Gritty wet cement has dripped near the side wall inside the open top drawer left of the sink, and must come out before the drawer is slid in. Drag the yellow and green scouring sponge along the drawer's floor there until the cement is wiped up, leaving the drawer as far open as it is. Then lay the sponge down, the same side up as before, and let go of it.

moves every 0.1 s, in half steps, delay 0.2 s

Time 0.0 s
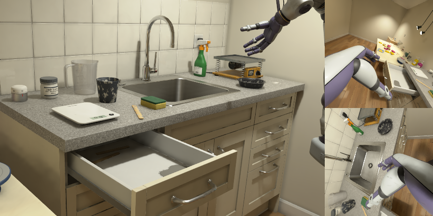C516 R585528619409540510535564568105t516488636i528615637m505616638r482616634 L638534502423553535545507589106t517512636i528385637m506384638r482384634

hold
R490504500502496498500
R474508497506490496500
R458514494512482493500
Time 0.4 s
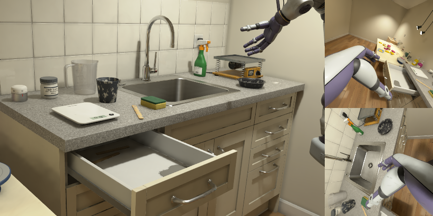C516 R585528619409540510535564568105t516488636i528615637m505616638r482616634 L638534502423553535545507589106t517512636i528385637m505384638r482384634

R444518494516476489500
R436522493516474489500
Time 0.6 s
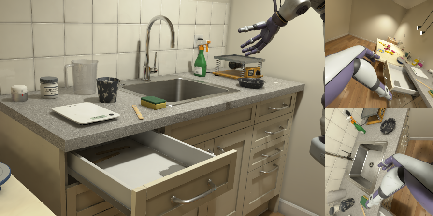C516 R580530618410542505532560574105t516488636i528615637m506616638r482616634 L638533502423553535545507589106t517512636i528385637m505384638r482384634

R434522491516474489500
R434522491518472489500
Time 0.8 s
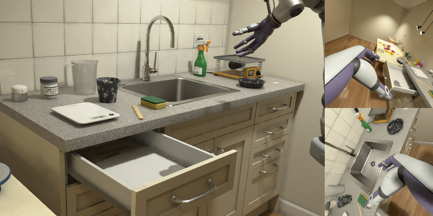C516 R573533617411546499527553580105t516488636i528615637m506616638r482616634 L638533502423553535545507589106t517512636i528385637m505384638r482384634

R432522491519472487500
R436522493518474489500
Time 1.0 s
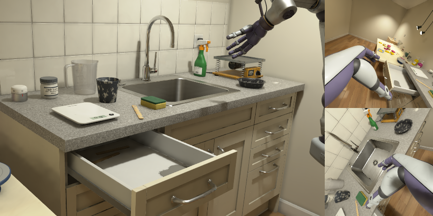C516 R565536616414551493520546586105t516488636i528615637m506616638r482616634 L638534502423553535545507589106t517512636i528385637m506384638r482384634

R434524491518472489500
R434524491518472489500
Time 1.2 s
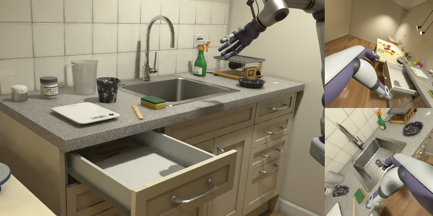C516 R558539615418556488514540591105t516488636i528615637m505616638r482616634 L638533502423553535545507589106t517512636i528385637m506384638r482384634

R434524491516474489500
R434526491516472489500
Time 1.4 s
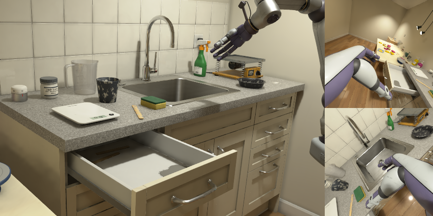C516 R553541614421559484507534594105t516488636i528615637m505616638r482616634 L638533502423553535545507589106t517512636i528385637m506384638r482384634

R434526491518472489500
R434526491518474489500
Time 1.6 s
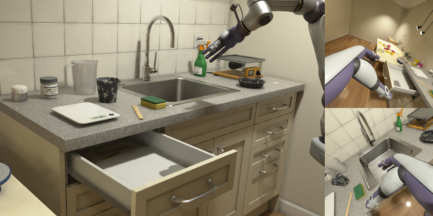C516 R544545612427565479496526596105t516488636i528615637m505616638r482616634 L638533502423553535545507589106t517512636i528385637m505384638r482384634

R434528489516474489500
R436528489516472489500
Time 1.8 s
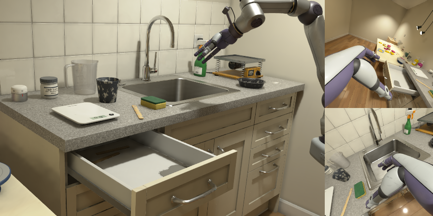C516 R537548611433570477487520597105t516488636i528615637m505616638r482616634 L638533502423553535545507589106t517512636i528385637m506384638r482384634

R434530489518472489500
R434530489518474489500
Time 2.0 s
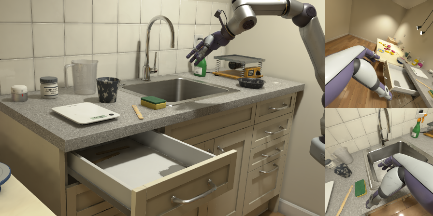C516 R530551610439575475478515596105t516488636i528615637m505616638r482616634 L638533502423553535545507589106t517512636i528385637m506384638r482384634

R436532489516474489500
R438532491516472489500
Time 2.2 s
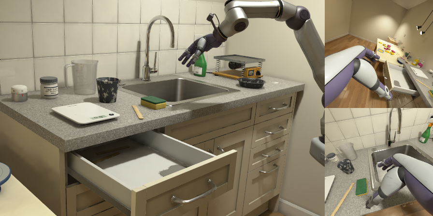C516 R523555609445579474468509594105t516488636i528615637m506616638r482616634 L638533502423553535545507589106t517512636i528385637m505384638r482384634

R436534491518472489500
R438534489518474489500
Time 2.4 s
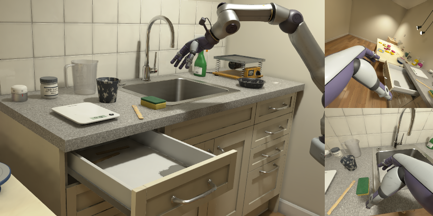C516 R518558608450582474461506592105t516488636i528615637m506616638r482616634 L638533502423553535545507589106t517512636i528385637m505384638r482384634

R438536487516474489500
R442538490516474491500
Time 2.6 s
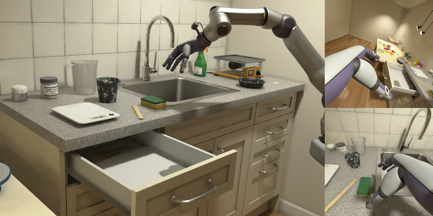C516 R510563606458588475450500586105t516488636i528615637m505616638r482616634 L638533502423553535545507589106t517512636i528385637m506384638r482384634

R448534490514476491500
R458528492512480493500
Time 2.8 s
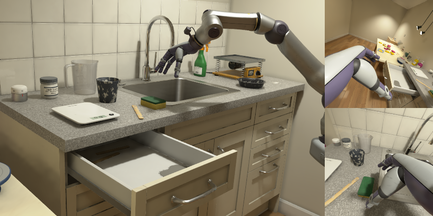C516 R503567605465591477441498581105t516488636i528615637m505616638r482616634 L638533502423553535545507589106t517512636i528385637m505384638r482384634

R468522495510486494500
R482512497506492498500
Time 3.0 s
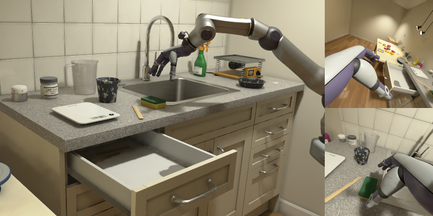C516 R499571604470593479435496576105t516488636i528615637m506616638r482616634 L638533502423553535545507589106t517512636i528385637m505384638r482384634

hold
hold
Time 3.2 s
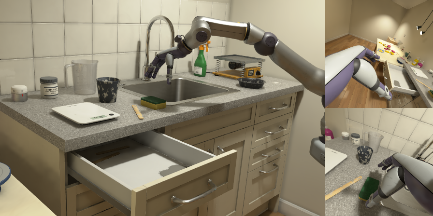C516 R497572604472594480432495574105t516488636i528615637m506616638r482616634 L638534502423553535545507589106t517512636i528385637m506384638r482384634

hold
R498502500
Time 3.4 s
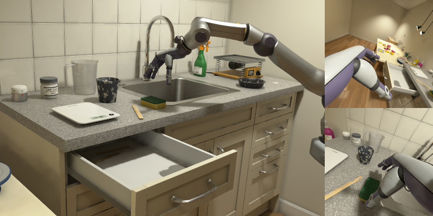C516 R497572604472594480432495573105t516488636i528615637m506616638r482616634 L638534502423553535545507589106t517512636i528385637m506384638r482384634

R494516498
R490532496
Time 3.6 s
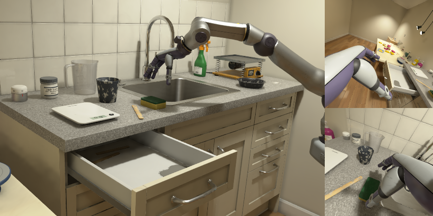C516 R496572604471594480432495573105t516488636i528615637m506616638r482616634 L638533502423553535545507589106t517512636i528385637m506384638r482384634

R486546493
R486554491
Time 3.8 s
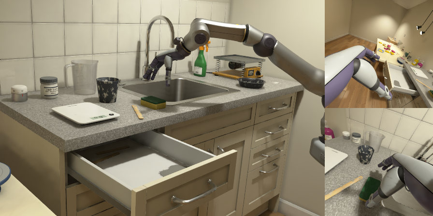C516 R495576604471594480432495573105t516488636i528615637m505616638r482616634 L638533502423553535545507589106t517512636i528385637m506384638r482384634

R486558491
R488558494
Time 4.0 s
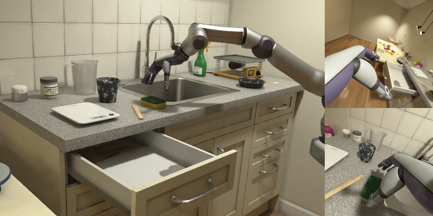C516 R494582603471594480432495573105t516488636i528615637m506616638r482616634 L638533502423553535545507589106t517512636i528385637m506384638r482384634

R490548498
R494538498t500502501i500497501m500497500r500497500
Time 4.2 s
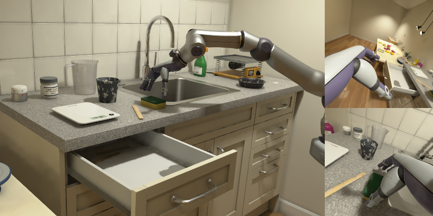C516 R493588602471594480432495573105t516488636i528615637m506616638r482616634 L638533502423553535545507589106t517512636i528385637m506384638r482384634

R498524500t500503501i500498501m500499500r500496500
R498514498t500508502i500496501m500498500
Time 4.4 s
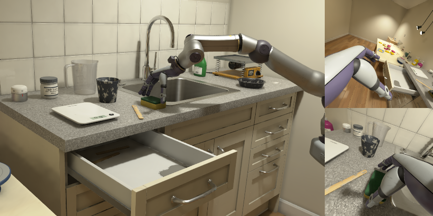C516 R492593602472594480432495573105t516488636i528614638m505615638r482615634 L638533502423553535545507589106t517512636i528385637m505384638r482384634

R500508498t500503501i500499500
Rt500499500m500498500
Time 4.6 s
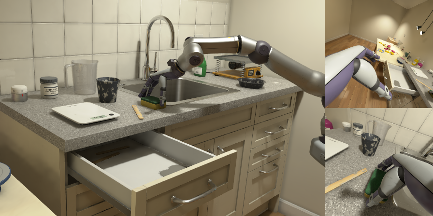C516 R492594602471594480432495573105t517490636i528613638m505614638r483612634 L638533502423553535545507589106t517512636i528385637m505384638r482384634

hold
Rt500502500i500498500m500497500r500498500
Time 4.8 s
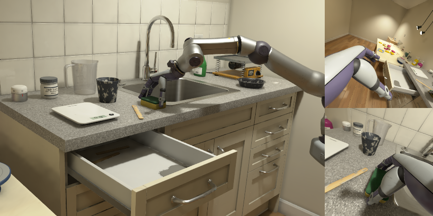C516 R492595602471594480432495573103t517493637i528611638m505613638r483612634 L638533502423553535545507589106t517512636i528385637m506384638r482384634

Rt500508500i499492500m500492500r501492500
Rt500511500i499488500m500488500r501489500
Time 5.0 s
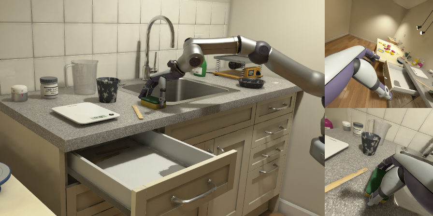C516 R492595602471594480432495573103t517492637i528611638m505612638r483611634 L638533502423553535545507589106t517512636i528385637m506384638r482384634

Rt500503500i500499500m500499500r500495500
Rt500511501i500495501m500497500r500495500
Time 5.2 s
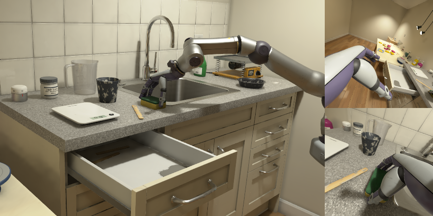C516 R492595602471594480432495573089t517499637i527604638m506605638r483605634 L638533502423553535545507589106t517512636i528385637m506384638r482384634

Rt500518501i499491501m500495500r500495500
Rt500518500
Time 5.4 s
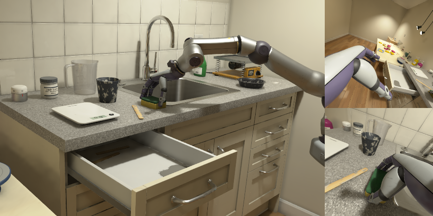C516 R492595602471594480432495573088t517500637i527604639m505605638r484603634 L638533502423553535545507589106t517512636i528385637m505384638r482384634

Ri500493500
Rt500511500i500493500m500495500r500495500
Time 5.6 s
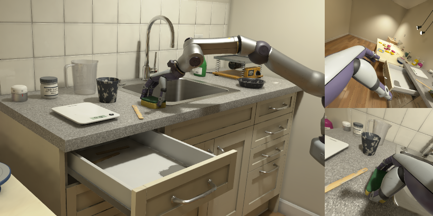C516 R492595602471594480432495573077t517507638i527599639m505602638r484601634 L638533502423553535545507589106t517512636i528385637m506384638r482384634

Rt500509499i500493499m500494499r501494500
Rt499505499i500496499r501493500
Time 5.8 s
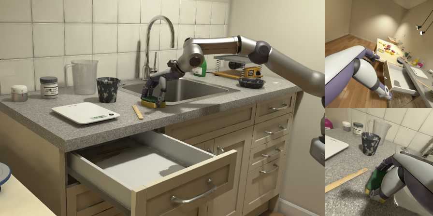C516 R492594602471594480432495573072t518511638i527597639m505601638r484601634 L638533502423553535545507589106t517512636i528385637m506384638r482384634

Rt499503500m500495500r501493500
Rt499503500i500497500m500495501r501492500
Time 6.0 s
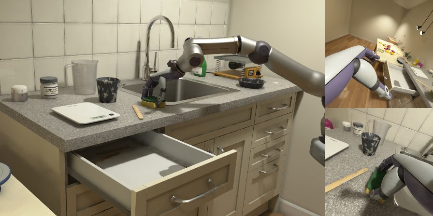C516 R492594602471594480432495573068t518512637i526594638m505599637r484598634 L638533502423553535545507589106t517512636i528385637m505384638r482384634

R500500500t499503499i500498500m500496500
Rt499503500
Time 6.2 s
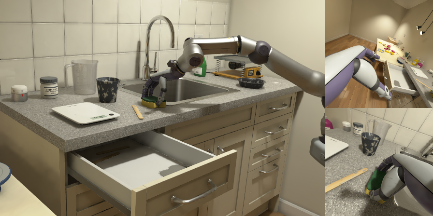C516 R492595602471594480432495573070t518509637i526594638m506597638r484595634 L638533502423553535545507589106t517512636i528385637m505384638r482384634

Rt499503500i500499500m500498500
hold
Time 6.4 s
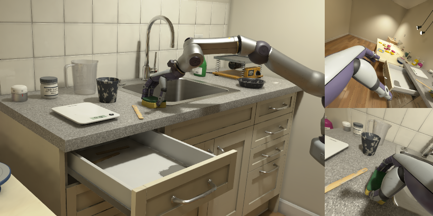C516 R492594602471594480432495573071t518508637i526594638m506596638r484593634 L638533502423553535545507589106t517512636i528385637m506384638r482384634

Rt499504500m500499500
R500492498i500499500
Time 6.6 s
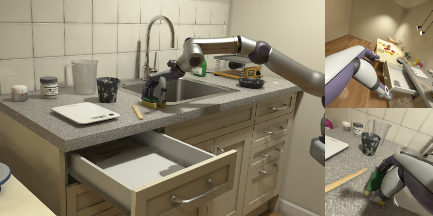C516 R492594602471594480432495573072t518506637i526594638m505596638r484593634 L638533502423553535545507589106t517512636i528385637m506384638r482384634

R500476494t499504500
R503462474t499504500
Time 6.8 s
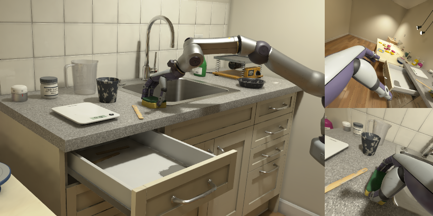C516 R492594602471594480432495573073t517506637i526594638m506596638r484592634 L638533502423553535545507589106t517512636i528385637m506384638r482384634

R508456442498498500500
R514466414500494500500
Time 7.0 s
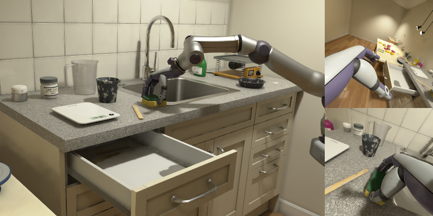C516 R492591600471594480432495573073t517506637i526595638m505596638r485592634 L638533502423553535545507589106t517512636i528385637m505384638r482384634

R516486405500490500500
R518500399500488498500
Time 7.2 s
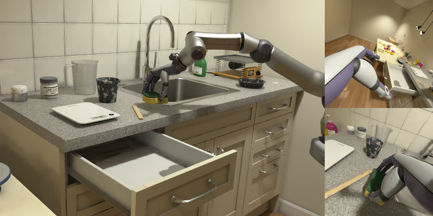C516 R494586590472594479431495572073t517505637i526595638m505596638r485592634 L638533502423553535545507589106t517512636i528385637m505384638r482384634

R516504399500488498500
R516504397500488500500
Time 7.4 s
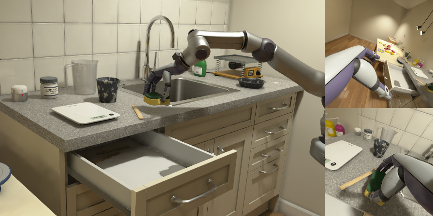C516 R496586579473594478427495569074t517505637i526595638m505596638r485592634 L638533502423553535545507589106t517512636i528385637m505384638r482384634

R516502399500488500500t499504500
R516502399500486500500
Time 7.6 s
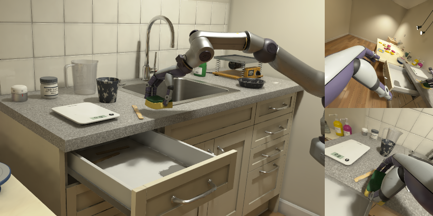C516 R498586567474594477424495565074t517505637i526595638m506596638r485592634 L638533502423553535545507589106t517512636i528385637m505384638r482384634

R516504399500486500500
R516510399498488500500
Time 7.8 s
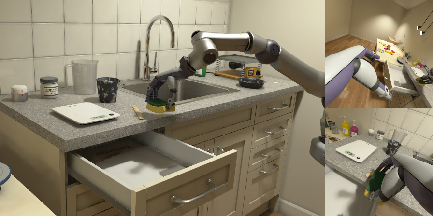C516 R500586556476594476421495561074t517505637i526595638m505596638r485592634 L638533502423553535545507589106t517512636i528385637m506384638r482384634

R516522401498488500500
R514538406500486500500
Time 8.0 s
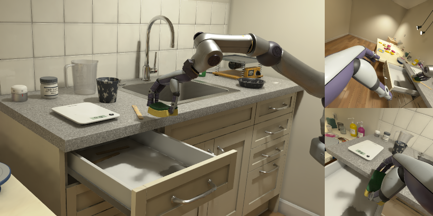C516 R502587545477594475418495558074t517505637i526595638m505596638r485592634 L638533502423553535545507589106t517512636i528385637m505384638r482384634

R512554414500486500500
R509572432500488500500
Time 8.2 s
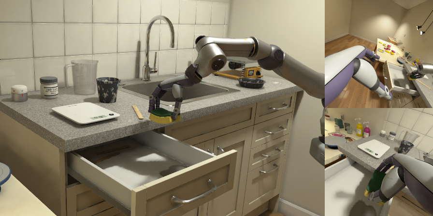C516 R503591534478594473415495553074t517505637i526595638m505596638r485592634 L638533502423553535545507589106t517512636i528385637m505384638r482384634

R506586448500488500500
R504594462498488500500
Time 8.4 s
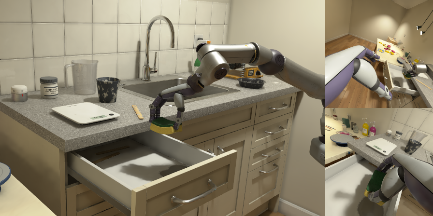C516 R505599526480594473413495549074t517505637i526595638m505596638r485592634 L638533502423553535545507589106t517512636i528385637m505384638r482384634

R503600470498490500500
R503594478
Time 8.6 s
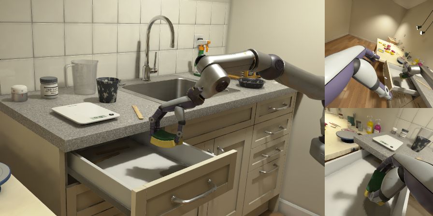C516 R505609522481594471411496545074t517505637i526595638m506596638r485592634 L638533502423553535545507589106t517512636i528385637m505384638r482384634

R503580482500498500500
R501560486
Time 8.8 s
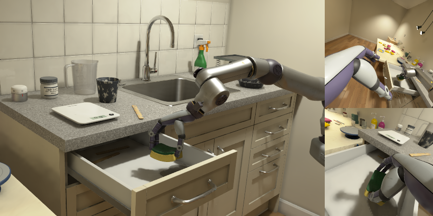C516 R506620519482594471410496543074t517505637i526595638m506596638r485592634 L638533502423553535545507589106t517512636i528385637m506384638r482384634

R500546490
R500532494
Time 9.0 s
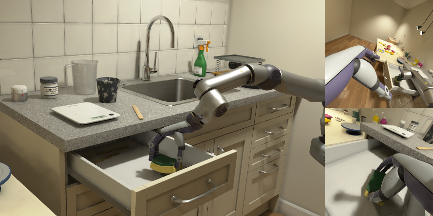C516 R506627517482594471410496543074t517505637i526595638m506596638r485592634 L638533502423553535545507589106t517512636i528385637m506384638r482384634

R500522494
R500510496
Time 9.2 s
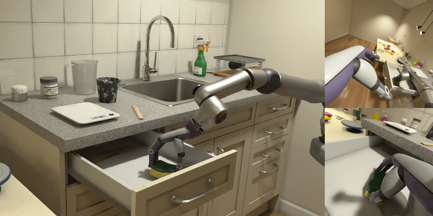C516 R506631517482594471410496543074t517505637i526595638m505596638r485592634 L638533502423553535545507589106t517512636i528385637m506384638r482384634

R500506498
hold
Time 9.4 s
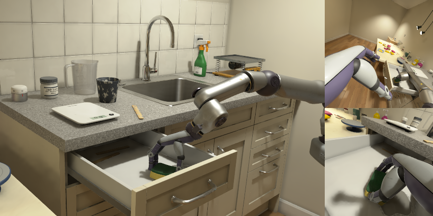C516 R506632516482594471410496543075t517504637i526595638m506596638r485592634 L638533502423553535545507589106t517512636i528385637m506384638r482384634

hold
Ri500499500
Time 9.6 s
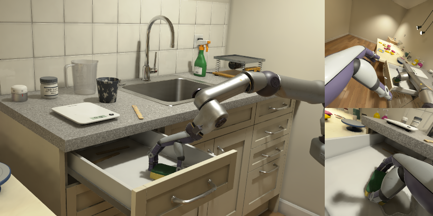C516 R506632516482594471410496543075t517504637i526595638m506596638r485592634 L638533502423553535545507589106t517512636i528385637m506384638r482384634

hold
hold
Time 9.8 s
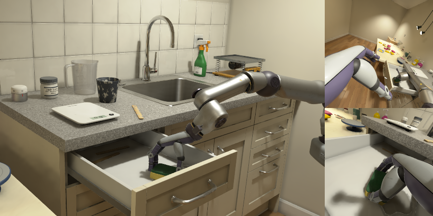C516 R506632516482594471410496543075t517504637i526595638m506596638r485592634 L638533502423553535545507589106t517512636i528385637m506384638r482384634

R504502502500500502500i500499500
R510502506
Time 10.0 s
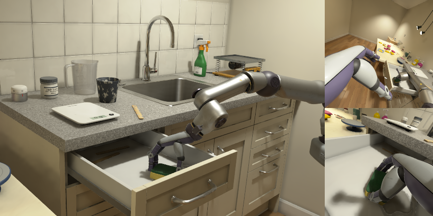C516 R506632516482594471410496543075t517504637i527595638m505596638r485592634 L638533502423553535545507589106t517512636i528385637m505384638r482384634

R513502513502500502500
R515500517
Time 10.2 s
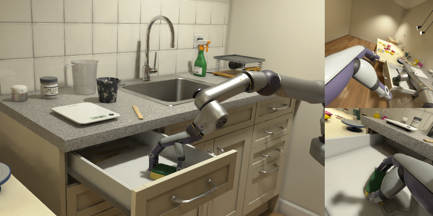C516 R507633517481594471410495543075t517504637i527595638m505596638r485592634 L638533502423553535545507589106t517512636i528385637m506384638r482384634

R517500517
R517500519
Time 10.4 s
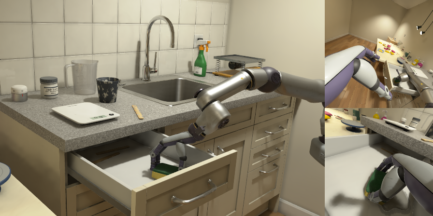C516 R509633519480594471410494543075t517504637i527595638m506596638r485592634 L638533502423553535545507589106t517512636i528385637m506384638r482384634

R517502519500500498500
R517500517
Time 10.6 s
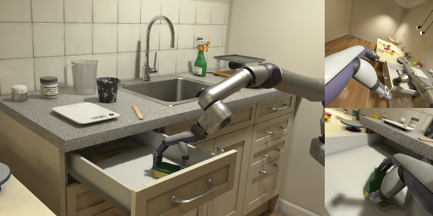C516 R511633521480594471410494543075t517504637i527595638m506596638r485592634 L638533502423553535545507589106t517512636i528385637m505384638r482384634

R517500517
R519500517
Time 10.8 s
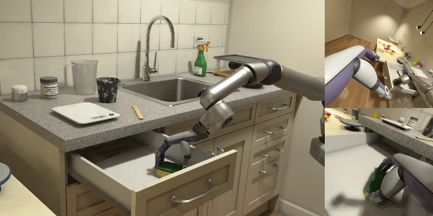C516 R512633522481594471410495543075t517504637i527595638m506596638r485592634 L638534502423553535545507589106t517512636i528385637m505384638r482384634

R519502517
R519500517
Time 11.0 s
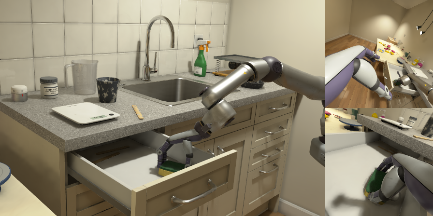C516 R515633524481594471410495543075t517504637i527595638m505596638r485592634 L638533502423553535545507589106t517512636i528385637m505384638r482384634

R517500517
R517502517
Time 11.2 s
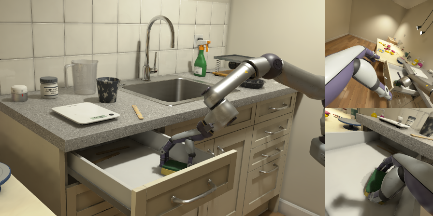C516 R517633526481594471410495543075t517504637i527595638m505596638r485592634 L638533502423553535545507589106t517512636i528385637m505384638r482384634

R517502519
R515500519
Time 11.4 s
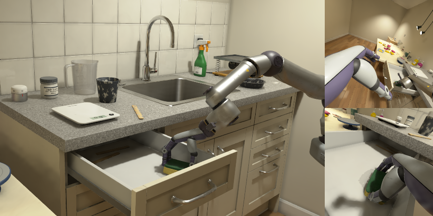C516 R519633528481594471410495543075t517504637i527595638m505596638r485592634 L638533502423553535545507589106t517512636i528385637m506384638r482384634

R511500520
R507500522
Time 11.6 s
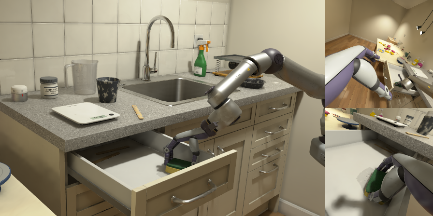C516 R520633530481594471410495543075t517504637i527595638m506596638r485592634 L638533502423553535545507589106t517512636i528385637m506384638r482384634

R497502522
R487500521
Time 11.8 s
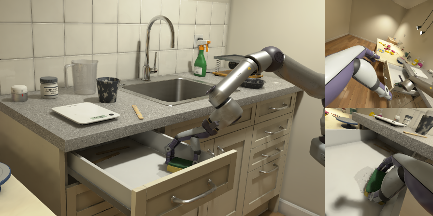C516 R521633533481594471410495543075t517504637i527595638m506596638r485592634 L638533502423553535545507589106t517512636i528385637m506384638r482384634

R481500523
R481500521
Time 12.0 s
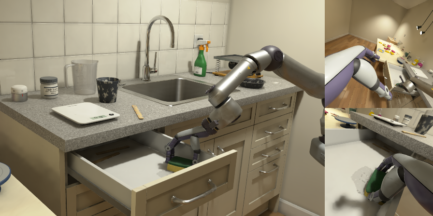C516 R520633535481594471410495543075t517504637i527595638m506596638r485592634 L638533502423553535545507589106t517512636i528385637m505384638r482384634

R479502523
R479500523
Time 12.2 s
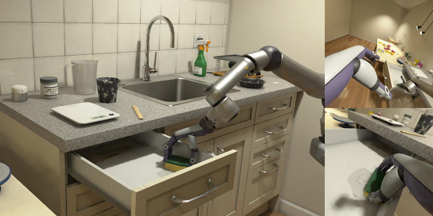C516 R518633537481594471410495543075t518504637i527595638m506596638r485592634 L638533502423553535545507589106t517512636i528385637m506384638r482384634

R477500521
R473500519
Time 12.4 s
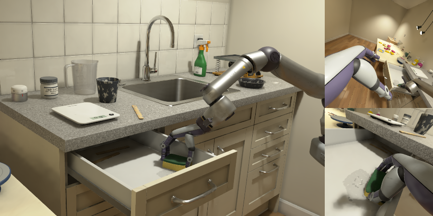C516 R516633539481594471410495543075t518504637i527595638m506596638r485592634 L638533502423553535545507589106t517512636i528385637m506384638r482384634

R472502501
R475500481
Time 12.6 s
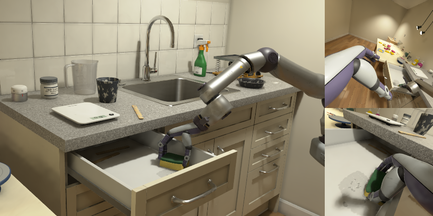C516 R513633541481594471410495543075t518504637i527595638m506596638r485592634 L638533502423553535545507589106t517512636i528385637m505384638r482384634

R477500467
R480500461
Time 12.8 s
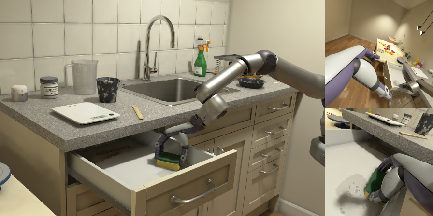C516 R510633541481594471410495543075t517504637i527595638m505596638r485592634 L638533502423553535545507589106t517512636i528385637m506384638r482384634

R482502453
R488502449
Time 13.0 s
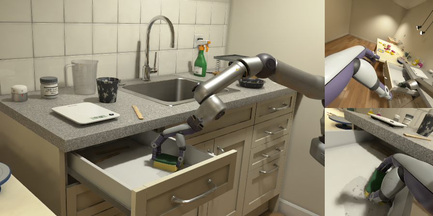C516 R508633537481594471410495543075t517504637i527595638m506596638r485592634 L638533502423553535545507589106t517512636i528385637m505384638r482384634

R494500448
R500500450
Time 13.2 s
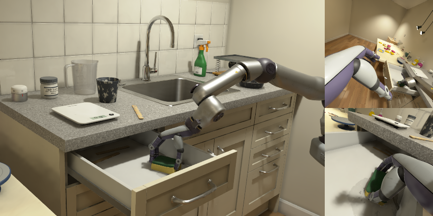C516 R506633532481594471410495543075t517504637i527595638m505596638r485592634 L638533502423553535545507589106t517512636i528385637m505384638r482384634

R514500455
R528502461
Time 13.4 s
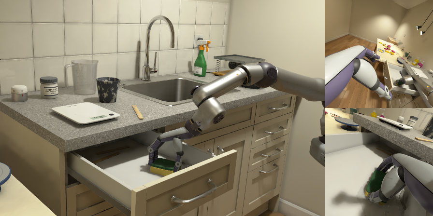C516 R506632526481594471410495543075t517504637i527595638m505596638r485592634 L638533502423553535545507589106t517512636i528385637m506384638r482384634

R536502463
R539500472
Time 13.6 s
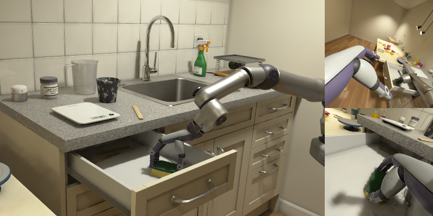C516 R509633520481594471410495543075t517504637i527595638m505596638r485592634 L638533502423553535545507589106t517512636i528385637m506384638r482384634

R542500492
R541500514
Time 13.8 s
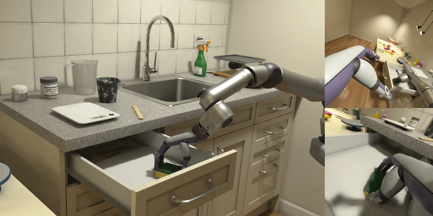C516 R513633517481594471410495543075t517504637i527595638m506596638r485592634 L638534502423553535545507589106t517512636i528385637m505384638r482384634

R541500528
R539502534
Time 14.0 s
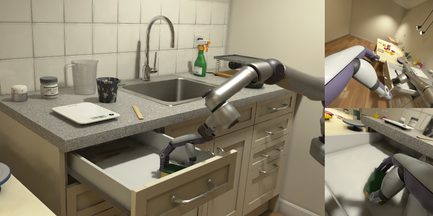C516 R518633518481594471410494543075t517504637i527595638m506596638r485592634 L638533502423553535545507589106t517512636i528385637m505384638r482384634

R530502539
R520502543
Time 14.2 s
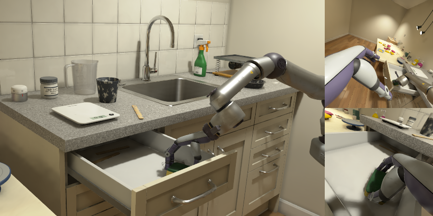C516 R522633522481594471410494542075t517504637i527595638m505596638r485592634 L638533502423553535545507589106t517512636i528385637m505384638r482384634

R500500544
R482500545
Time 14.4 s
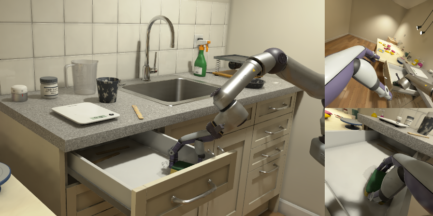C516 R525633526481594471410495543075t517504637i527595638m506596638r485592634 L638533502423553535545507589106t517512636i528385637m506384638r482384634

R472502543
R468500541
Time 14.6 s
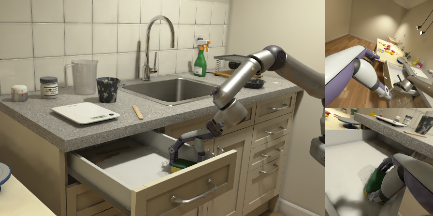C516 R523633531481594471410495543075t517504637i527595638m506596638r485592634 L638533502423553535545507589106t517512636i528385637m506384638r482384634

R466500541
R464500541
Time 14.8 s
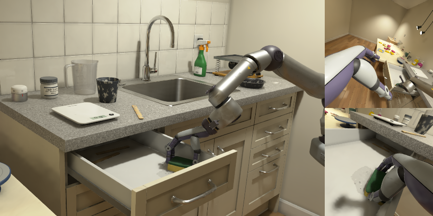C516 R519633536481594471410495543075t518504637i527595638m505596638r485592634 L638533502423553535545507589106t517512636i528385637m505384638r482384634

R464500539
R465500535
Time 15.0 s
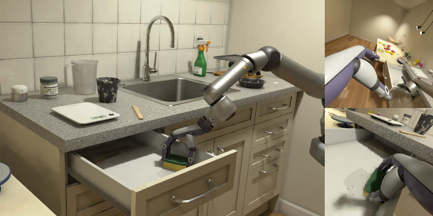C516 R516633539481594471410495543075t518504637i527595638m505596638r485592634 L638533502423553535545507589106t517512636i528385637m505384638r482384634

R463500514
R462502496
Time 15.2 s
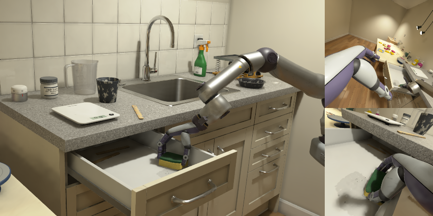C516 R512633543481594471410495543075t518504637i527595638m506596638r485592634 L638533502423553535545507589106t517512636i528385637m506384638r482384634

R465502477
R470500463
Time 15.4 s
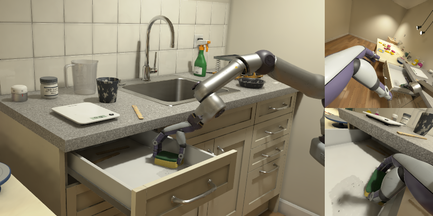C516 R508633544481594471410495543075t518504637i527595638m505596638r485592634 L638533502423553535545507589106t517512636i528385637m505384638r482384634

R484500453
R498500452
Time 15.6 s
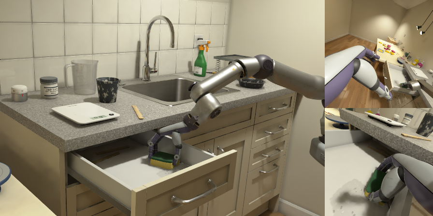C516 R504633541481594471410495543075t517504637i527595638m506596638r485592634 L638533502423553535545507589106t517512636i528385637m506384638r482384634

R514500457
R524502461
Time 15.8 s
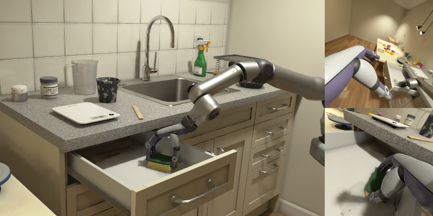C516 R503633536481594471410495543075t517504637i527595638m505596638r485592634 L638533502423553535545507589106t517512636i528385637m505384638r482384634

R528502463
R525500467
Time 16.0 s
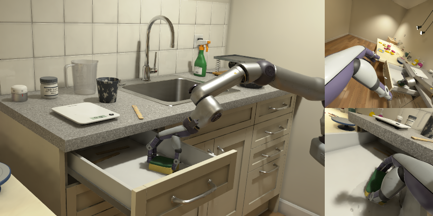C516 R506633530481594471410495543075t517504637i527595638m506596638r485592634 L638533502423553535545507589106t517512636i528385637m506384638r482384634

R525500469
R523498471
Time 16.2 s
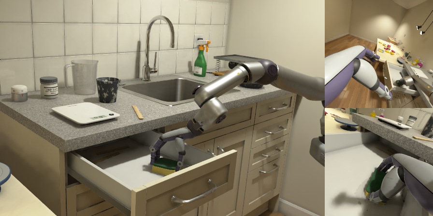C516 R509633527481594471410495543075t517504637i527595638m506596638r485592634 L638533502423553535545507589106t517512636i528385637m505384638r482384634

R517486481
R508468490
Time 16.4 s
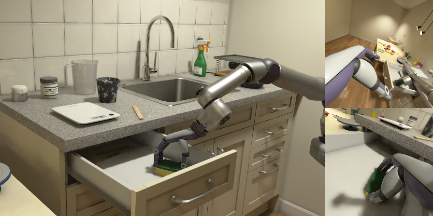C516 R512632524481594471410495543075t517504637i527595638m506596638r485592634 L638533502423553535545507589106t517512636i528385637m505384638r482384634

R502438494
R498416494
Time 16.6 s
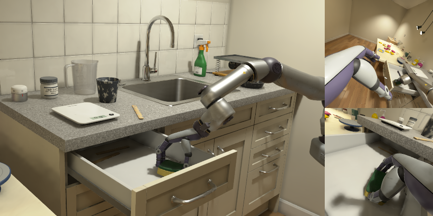C516 R513629522481594471410495543075t517504637i527595638m506596638r485592634 L638533502423553535545507589106t517512636i528385637m505384638r482384634

R492408502
R486410507
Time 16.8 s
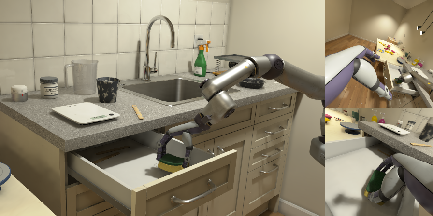C516 R512620522481594471410494543075t517504637i527595638m506596638r485592634 L638533502423553535545507589106t517512636i528385637m506384638r482384634

R484422509
R486438507
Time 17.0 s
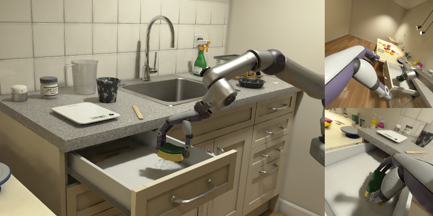C516 R511610523481594471410494543075t517504637i527595638m505596638r485592634 L638533502423553535545507589106t517512636i528385637m505384638r482384634

R490462506
hold
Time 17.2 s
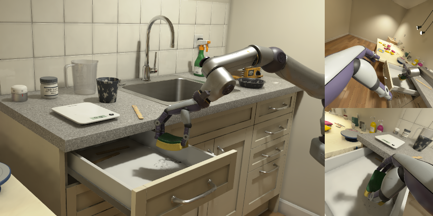C516 R509603523481594471410495543075t517504637i527595638m506596638r485592634 L638533502423553535545507589106t517512636i528385637m506384638r482384634

hold
hold
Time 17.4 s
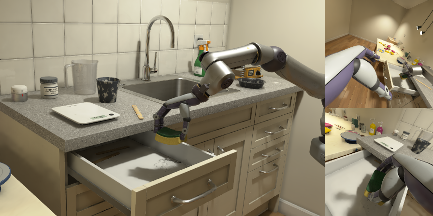C516 R509601524481594472410495543075t517504637i527595638m506596638r485592634 L638533502423553535545507589106t517512636i528385637m505384638r482384634

R502514510
R503532522
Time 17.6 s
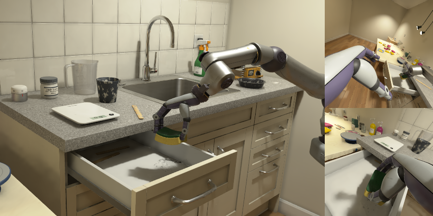C516 R509601524481594471410495543075t517504637i527595638m505596638r485592634 L638533502423553535545507589106t517512636i528385637m506384638r482384634

R505550534
R504560544
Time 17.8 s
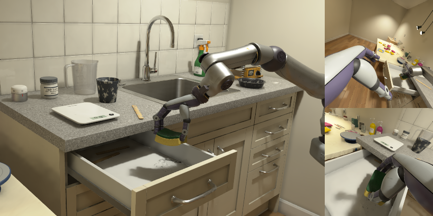C516 R509605526481594471410494543075t517504637i527595638m506596638r485592634 L638533502423553535545507589106t517512636i528385637m506384638r482384634

R504564550
R502566550
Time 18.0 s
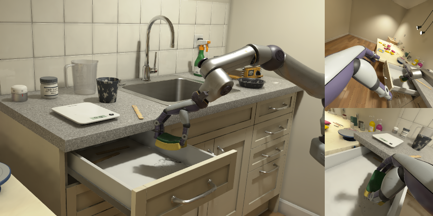C516 R510611531481594471410494542075t517504637i527595638m506596638r485592634 L638533502423553535545507589106t517512636i528385637m505384638r482384634

R498564550
R492560552
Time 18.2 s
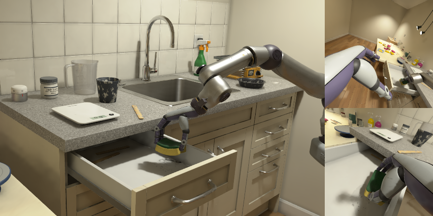C516 R510617535481594471410495542075t517504637i527595638m505596638r485592634 L638533502423553535545507589106t517512636i528385637m506384638r482384634

R488548546
R486536537
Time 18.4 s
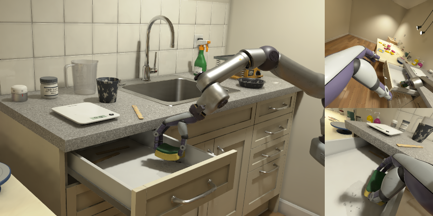C516 R509625542481594471410495543075t517504637i527595638m505596638r485592634 L638533502423553535545507589106t517512636i528385637m505384638r482384634

R487524529
R489518522
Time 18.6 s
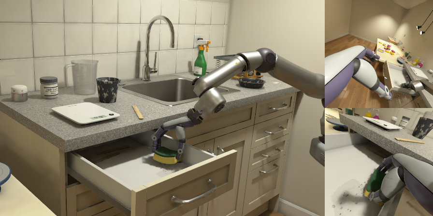C516 R508629546481594471410495542075t517504637i527595638m506596638r485592634 L638533502423553535545507589106t517512636i528385637m505384638r482384634

R494514512
R498512506
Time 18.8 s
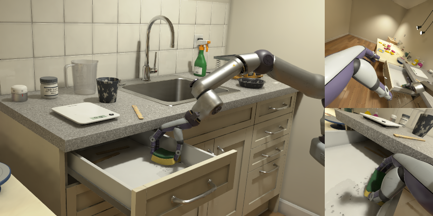C516 R506631549481594471410495543075t517504637i527595638m505596638r485592634 L638533502423553535545507589106t517512636i528385637m506384638r482384634

R502508500
R506504496
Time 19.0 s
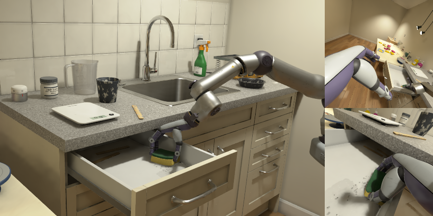C516 R506633549481594471410495543075t517504637i527595638m505596638r485592634 L638533502423553535545507589106t517512636i528385637m506384638r482384634

R508502492
R510502490
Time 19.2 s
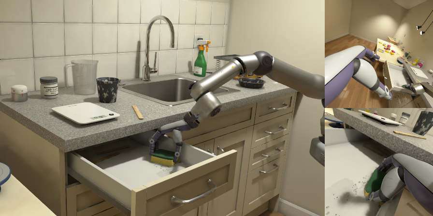C516 R506633549481594471410495543075t518504637i527596638m506596638r485592634 L638533502423553535545507589106t517512636i528385637m506384638r482384634

R513502487
R515500487
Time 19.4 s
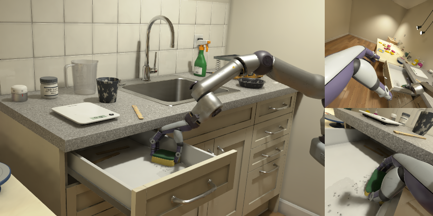C516 R507633548481594471410495543075t517504637i527596638m505597638r485592634 L638533502423553535545507589106t517512636i528385637m505384638r482384634

R515500487
R513502487
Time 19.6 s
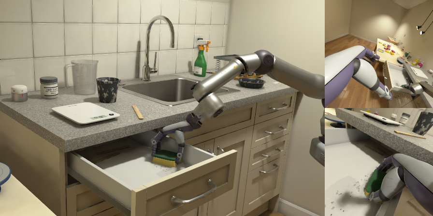C516 R509633547481594471410495543076t517504637i527596638m505597638r485592634 L638534502423553535545507589106t517512636i528385637m505384638r482384634

R513502487
R515502485
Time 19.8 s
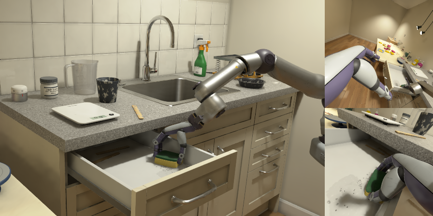C516 R510633545481594471410495543076t517504637i527596638m506597638r485592634 L638533502423553535545507589106t517512636i528385637m506384638r482384634

R515502485
R515502485
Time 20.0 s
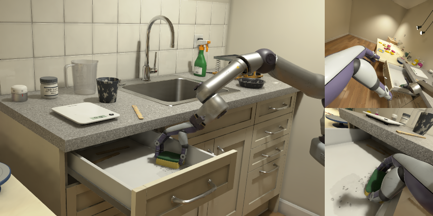C516 R511633544481594471410495543076t517504637i527596638m505597638r485592634 L638533502423553535545507589106t517512636i528385637m506384638r482384634

R515500485
R515500483
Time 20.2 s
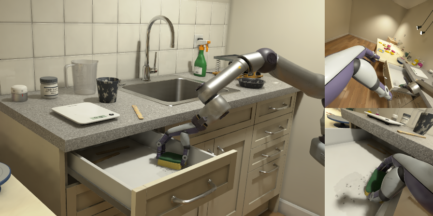C516 R513633542481594471410495543076t517504637i527596638m505597638r485592634 L638533502423553535545507589106t517512636i528385637m505384638r482384634

R515502483
R515502485
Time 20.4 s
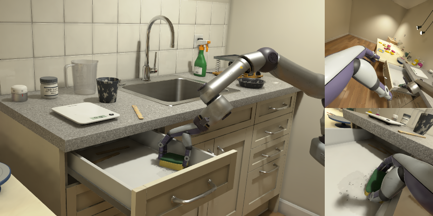C516 R515633541481594471410495543076t517504637i527596638m506597638r485592634 L638533502423553535545507589106t517512636i528385637m506384638r482384634

R515500483
R515500481
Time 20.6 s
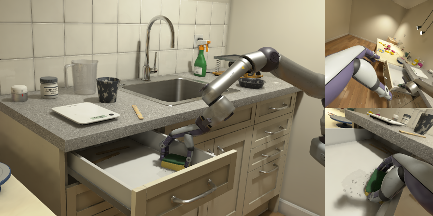C516 R517633539481594471410495543076t517504637i527596638m506597638r485592634 L638533502423553535545507589106t517512636i528385637m506384638r482384634

R509502478
R501502474
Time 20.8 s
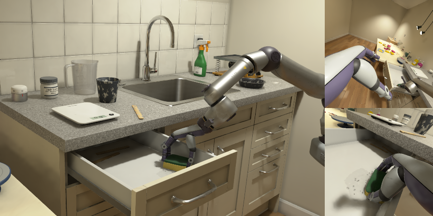C516 R518633536481594471410495543076t517504637i527596638m506597638r485592634 L638533502423553535545507589106t517512636i528385637m506384638r482384634

R493500472
R487502471
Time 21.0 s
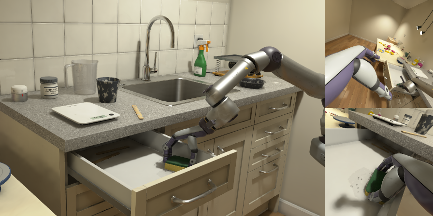C516 R519633535481594471410495543076t517504637i527596638m505597638r485592634 L638533502423553535545507589106t517512636i528385637m506384638r482384634

R481502469
R479498469
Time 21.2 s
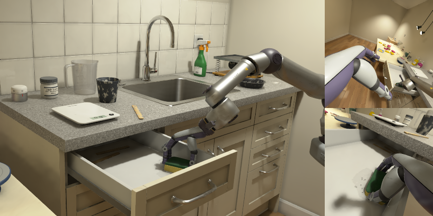C516 R517633531481594471410495543075t517504637i527596638m506596638r485592634 L638533502423553535545507589106t517512636i528385637m505384638r482384634

R485484479
R490468490
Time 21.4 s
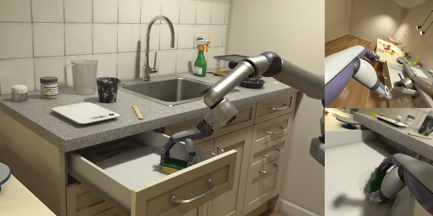C516 R515633527481594471410495543075t517504637i527596638m505596638r485592634 L638533502423553535545507589106t517512636i528385637m506384638r482384634

R490438492
R486418489
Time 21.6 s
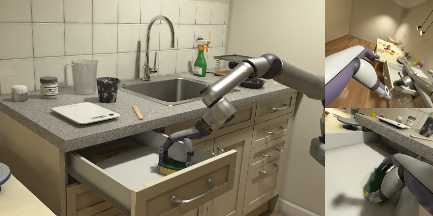C516 R514631526481594472410495543075t517504637i527596638m506596638r485592634 L638533502423553535545507589106t517512636i528385637m505384638r482384634

R482408489498498500500
R482408495
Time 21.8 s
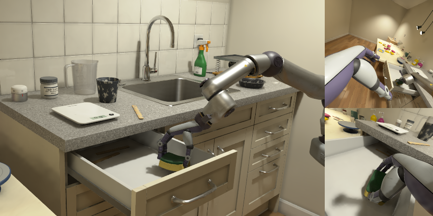C516 R513621525481594471410495543075t517504637i527595638m506596638r485592634 L638533502423553535545507589106t517512636i528385637m506384638r482384634

R482418499
R486436499
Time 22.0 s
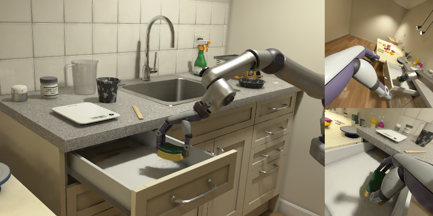C516 R510610524481594471409495542075t517504637i527595638m506596638r485592634 L638533502423553535545507589106t517512636i528385637m505384638r482384634

R492466498
R498488498
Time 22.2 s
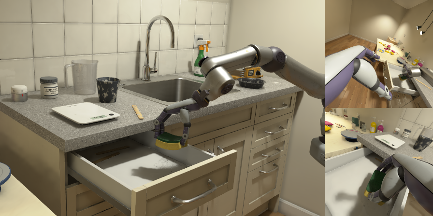C516 R509603524481594471409495542075t517504637i527595638m506596638r485592634 L638533502423553535545507589106t517512636i528385637m505384638r482384634

hold
hold
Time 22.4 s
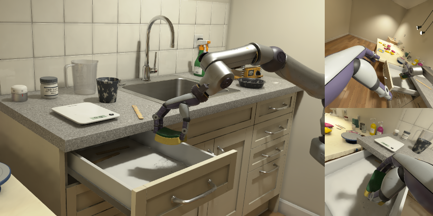C516 R509602524481594471409495542075t517504637i527595638m506596638r485592634 L638534502423553535545507589106t517512636i528385637m505384638r482384634

hold
R496478512500502500500
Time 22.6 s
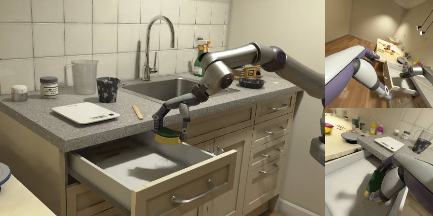C516 R509601524481594471409495542075t517504637i527595638m505596638r485592634 L638533502423553535545507589106t517512636i528385637m506384638r482384634

R491454526500504500500
R488440544500508500500
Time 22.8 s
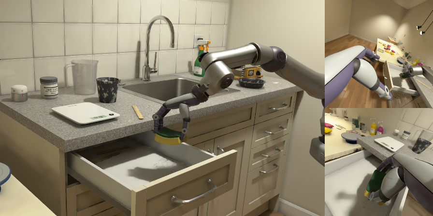C516 R508600525481594471410495543075t517504637i527595638m506596638r485592634 L638534502423553535545507589106t517512636i528385637m505384638r482384634

R486438559500514500500
R483446575500516500500
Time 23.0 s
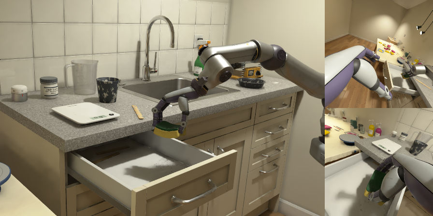C516 R507593529480594471411495545075t517504637i527595638m506596638r485592634 L638534502423553535545507589106t517512636i528385637m506384638r482384634

R480462585500516500500
R482480591500516500500
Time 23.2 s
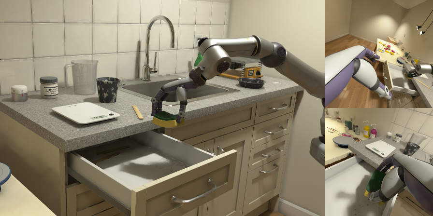C516 R505587537478594473414495551075t517504637i527595638m506596638r485592634 L638533502423553535545507589106t517512636i528385637m505384638r482384634

R482492593502516500500
R482498597502516500500
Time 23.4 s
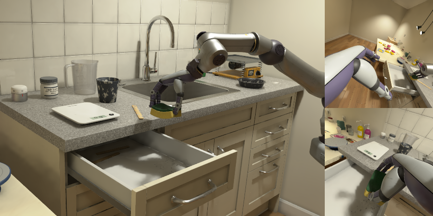C516 R503585545477594473416495554075t517504637i527595638m506596638r485592634 L638533502423553535545507589106t517512636i528385637m506384638r482384634

R482500597500516500500
R482500595500516500500
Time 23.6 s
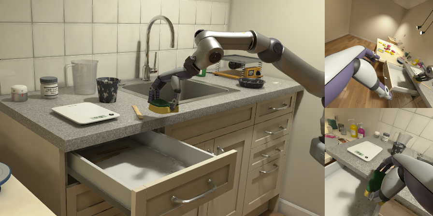C516 R500584558475594476421495561075t517504637i527595638m506596638r485592634 L638533502423553535545507589106t517512636i528385637m506384638r482384634

R482500593502516500500
R482500595502516500500
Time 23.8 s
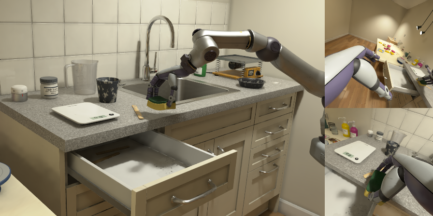C516 R499584566474594477424495564075t517504637i527595638m506596638r485592634 L638533502423553535545507589106t517512636i528385637m505384638r482384634

R482500595500514500500
R482504595500512500500
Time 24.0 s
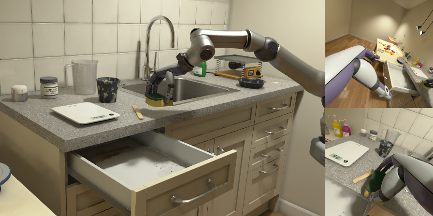C516 R497584577473594479428494569075t517504637i527595638m505596638r485592634 L638533502423553535545507589106t517512636i528385637m505384638r482384634

R482512589
R487526568
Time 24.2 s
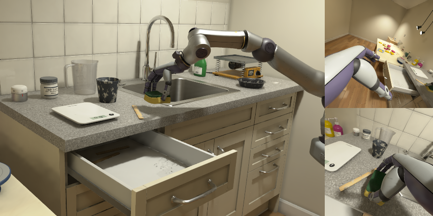C516 R494584588472594480431495572075t517504637i527595638m505596638r485592634 L638533502423553535545507589106t517512636i528385637m505384638r482384634

R492536546
R495536524
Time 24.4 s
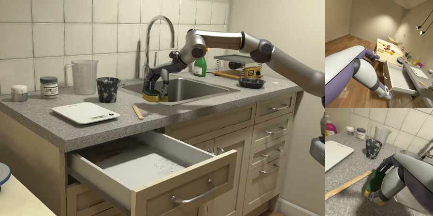C516 R492587598472594481432495573075t517504637i527595638m506596638r485592634 L638533502423553535545507589106t517512636i528385637m506384638r482384634

R498530512500502500500
R500520504
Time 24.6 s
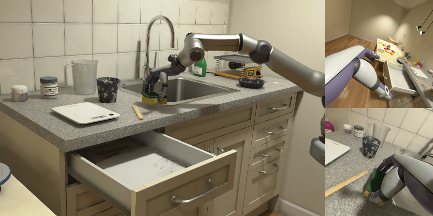C516 R492591601471594481432495573075t517504637i527595638m506596638r485592634 L638533502423553535545507589106t517512636i528385637m505384638r482384634

R500514500
hold
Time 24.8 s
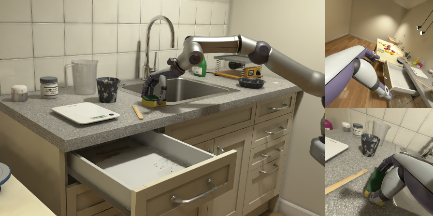C516 R492594602471594481433495574075t517504637i527595638m506596638r485592634 L638533502423553535545507589106t517512636i528385637m506384638r482384634

hold
hold
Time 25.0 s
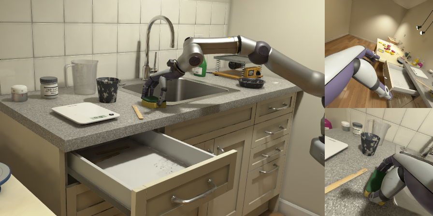C516 R492594602471594481433495574075t517504637i527595638m506596638r485592634 L638533502423553535545507589106t517512636i528385637m505384638r482384634

R500502500t499504500i500500501m500501500r500499500
Rt499497501i501507501m500506500r499508501
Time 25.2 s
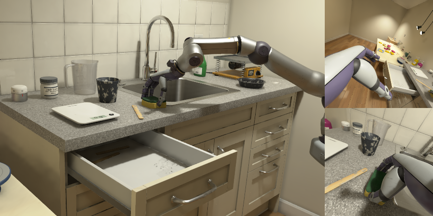C516 R492594602471594481433495574075t517504637i527595638m505596638r485592634 L638533502423553535545507589106t517512636i528385637m505384638r482384634

Rt499490501i501510501m500513500r499514500
Rt499489500i501511500m500513500r499515499
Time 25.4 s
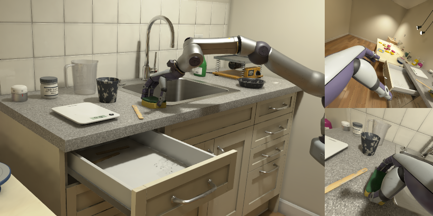C516 R492595602471594481433495574080t517502637i527598639m505599638r484595634 L638533502423553535545507589106t517512636i528385637m506384638r482384634

Rt500492499i501509499r499513499
Rt500497499r499507500
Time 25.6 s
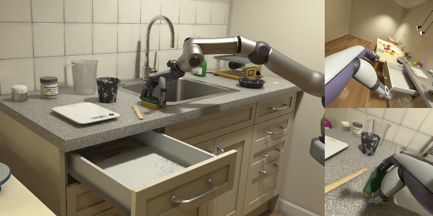C516 R492595602471594481433495574093t516495638i527604639m506606638r484603634 L638533502423553535545507589106t517512636i528385637m506384638r482384634

R500492500t500496499i501506499m500505500r499506500
R500480500
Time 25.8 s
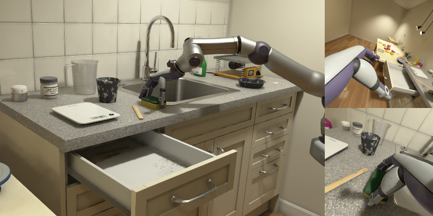C516 R492595602471594481433495574104t516491637i528611638m505612638r483612634 L638533502423553535545507589106t517512636i528385637m506384638r482384634

R508456500
R518430503
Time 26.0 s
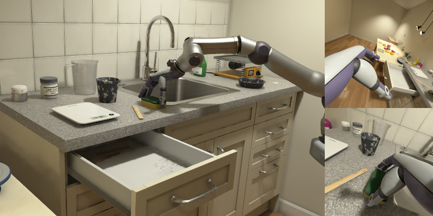C516 R492593602471594481433495574105t516489636i528614638m505614638r482615634 L638533502423553535545507589106t517512636i528385637m505384638r482384634

R534416501
R552420500
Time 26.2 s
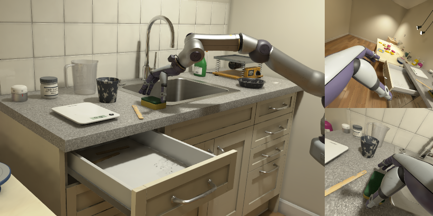C516 R493585602471594481433495574105t516488636i528615637m505616638r482616634 L638533502423553535545507589106t517512636i528385637m505384638r482384634

R564432499
R566446499
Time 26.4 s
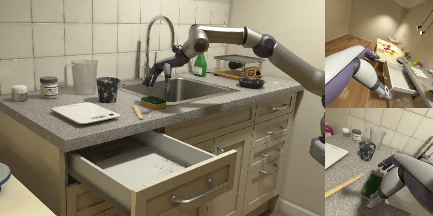C516 R499576602471594481433494574105t516488636i528615637m505616638r482616634 L638534502423553535545507589106t517512636i528385637m506384638r482384634

R558460496
R544472498
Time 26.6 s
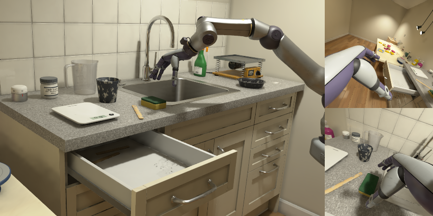C516 R506570602471594481433494574105t516488636i528615637m505616638r482616634 L638533502423553535545507589106t517512636i528385637m506384638r482384634

R528484499
hold
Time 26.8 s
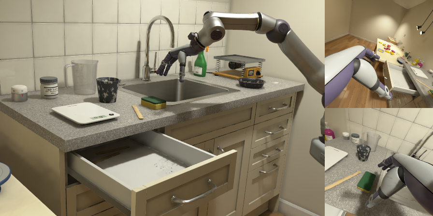C516 R510567602471594481433494574105t516488636i528615637m506616638r482616634 L638533502423553535545507589106t517512636i528385637m506384638r482384634

hold
R500500500
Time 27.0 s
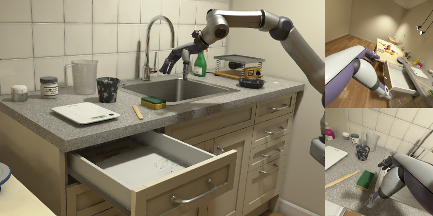C516 R513566601471594481433494574105t516488636i528615637m506616638r482616634 L638533502423553535545507589106t517512636i528385637m506384638r482384634

hold
hold
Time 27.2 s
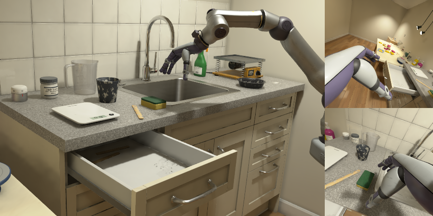C516 R513566601471594481433495574105t516488636i528615637m506616638r482616634 L638533502423553535545507589106t517512636i528385637m505384638r482384634

hold
hold
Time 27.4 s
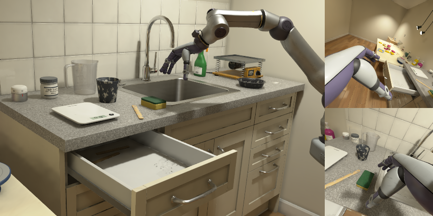C516 R513566602471594481433495574105t516488636i528615637m505616638r482616634 L638533502423553535545507589106t517512636i528385637m505384638r482384634

hold
hold
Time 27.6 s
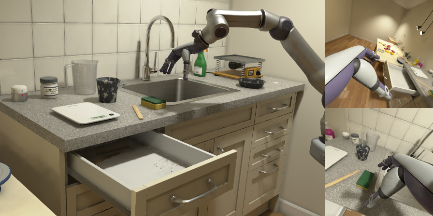C516 R513566602471594481433495574105t516488636i528615637m505616638r482616634 L638533502423553535545507589106t517512636i528385637m505384638r482384634

hold
hold
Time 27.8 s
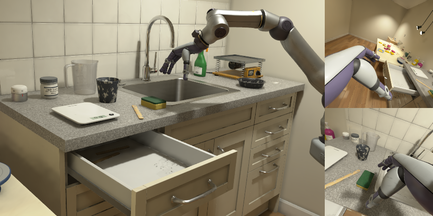C516 R513566602471594481433495574105t516488636i528615637m506616638r482616634 L638533502423553535545507589106t517512636i528385637m505384638r482384634

hold
hold
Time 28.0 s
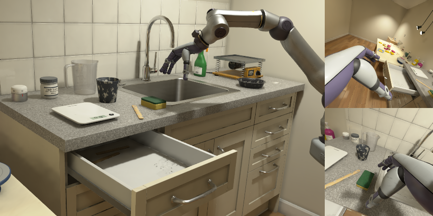C516 R513566602471594481433495574105t516488636i528615637m505616638r482616634 L638533502423553535545507589106t517512636i528385637m506384638r482384634

hold
hold
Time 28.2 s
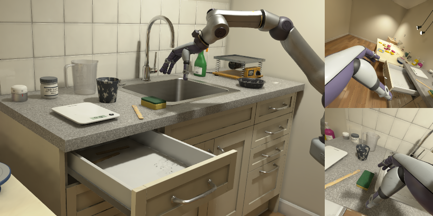C516 R513566602471594481433495574105t516488636i528615637m505616638r482616634 L638533502423553535545507589106t517512636i528385637m506384638r482384634

hold
hold
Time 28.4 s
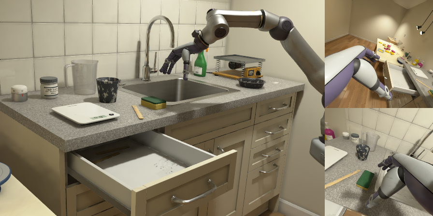C516 R513566602471594481433495574105t516488636i528615637m506616638r482616634 L638533502423553535545507589106t517512636i528385637m506384638r482384634

done
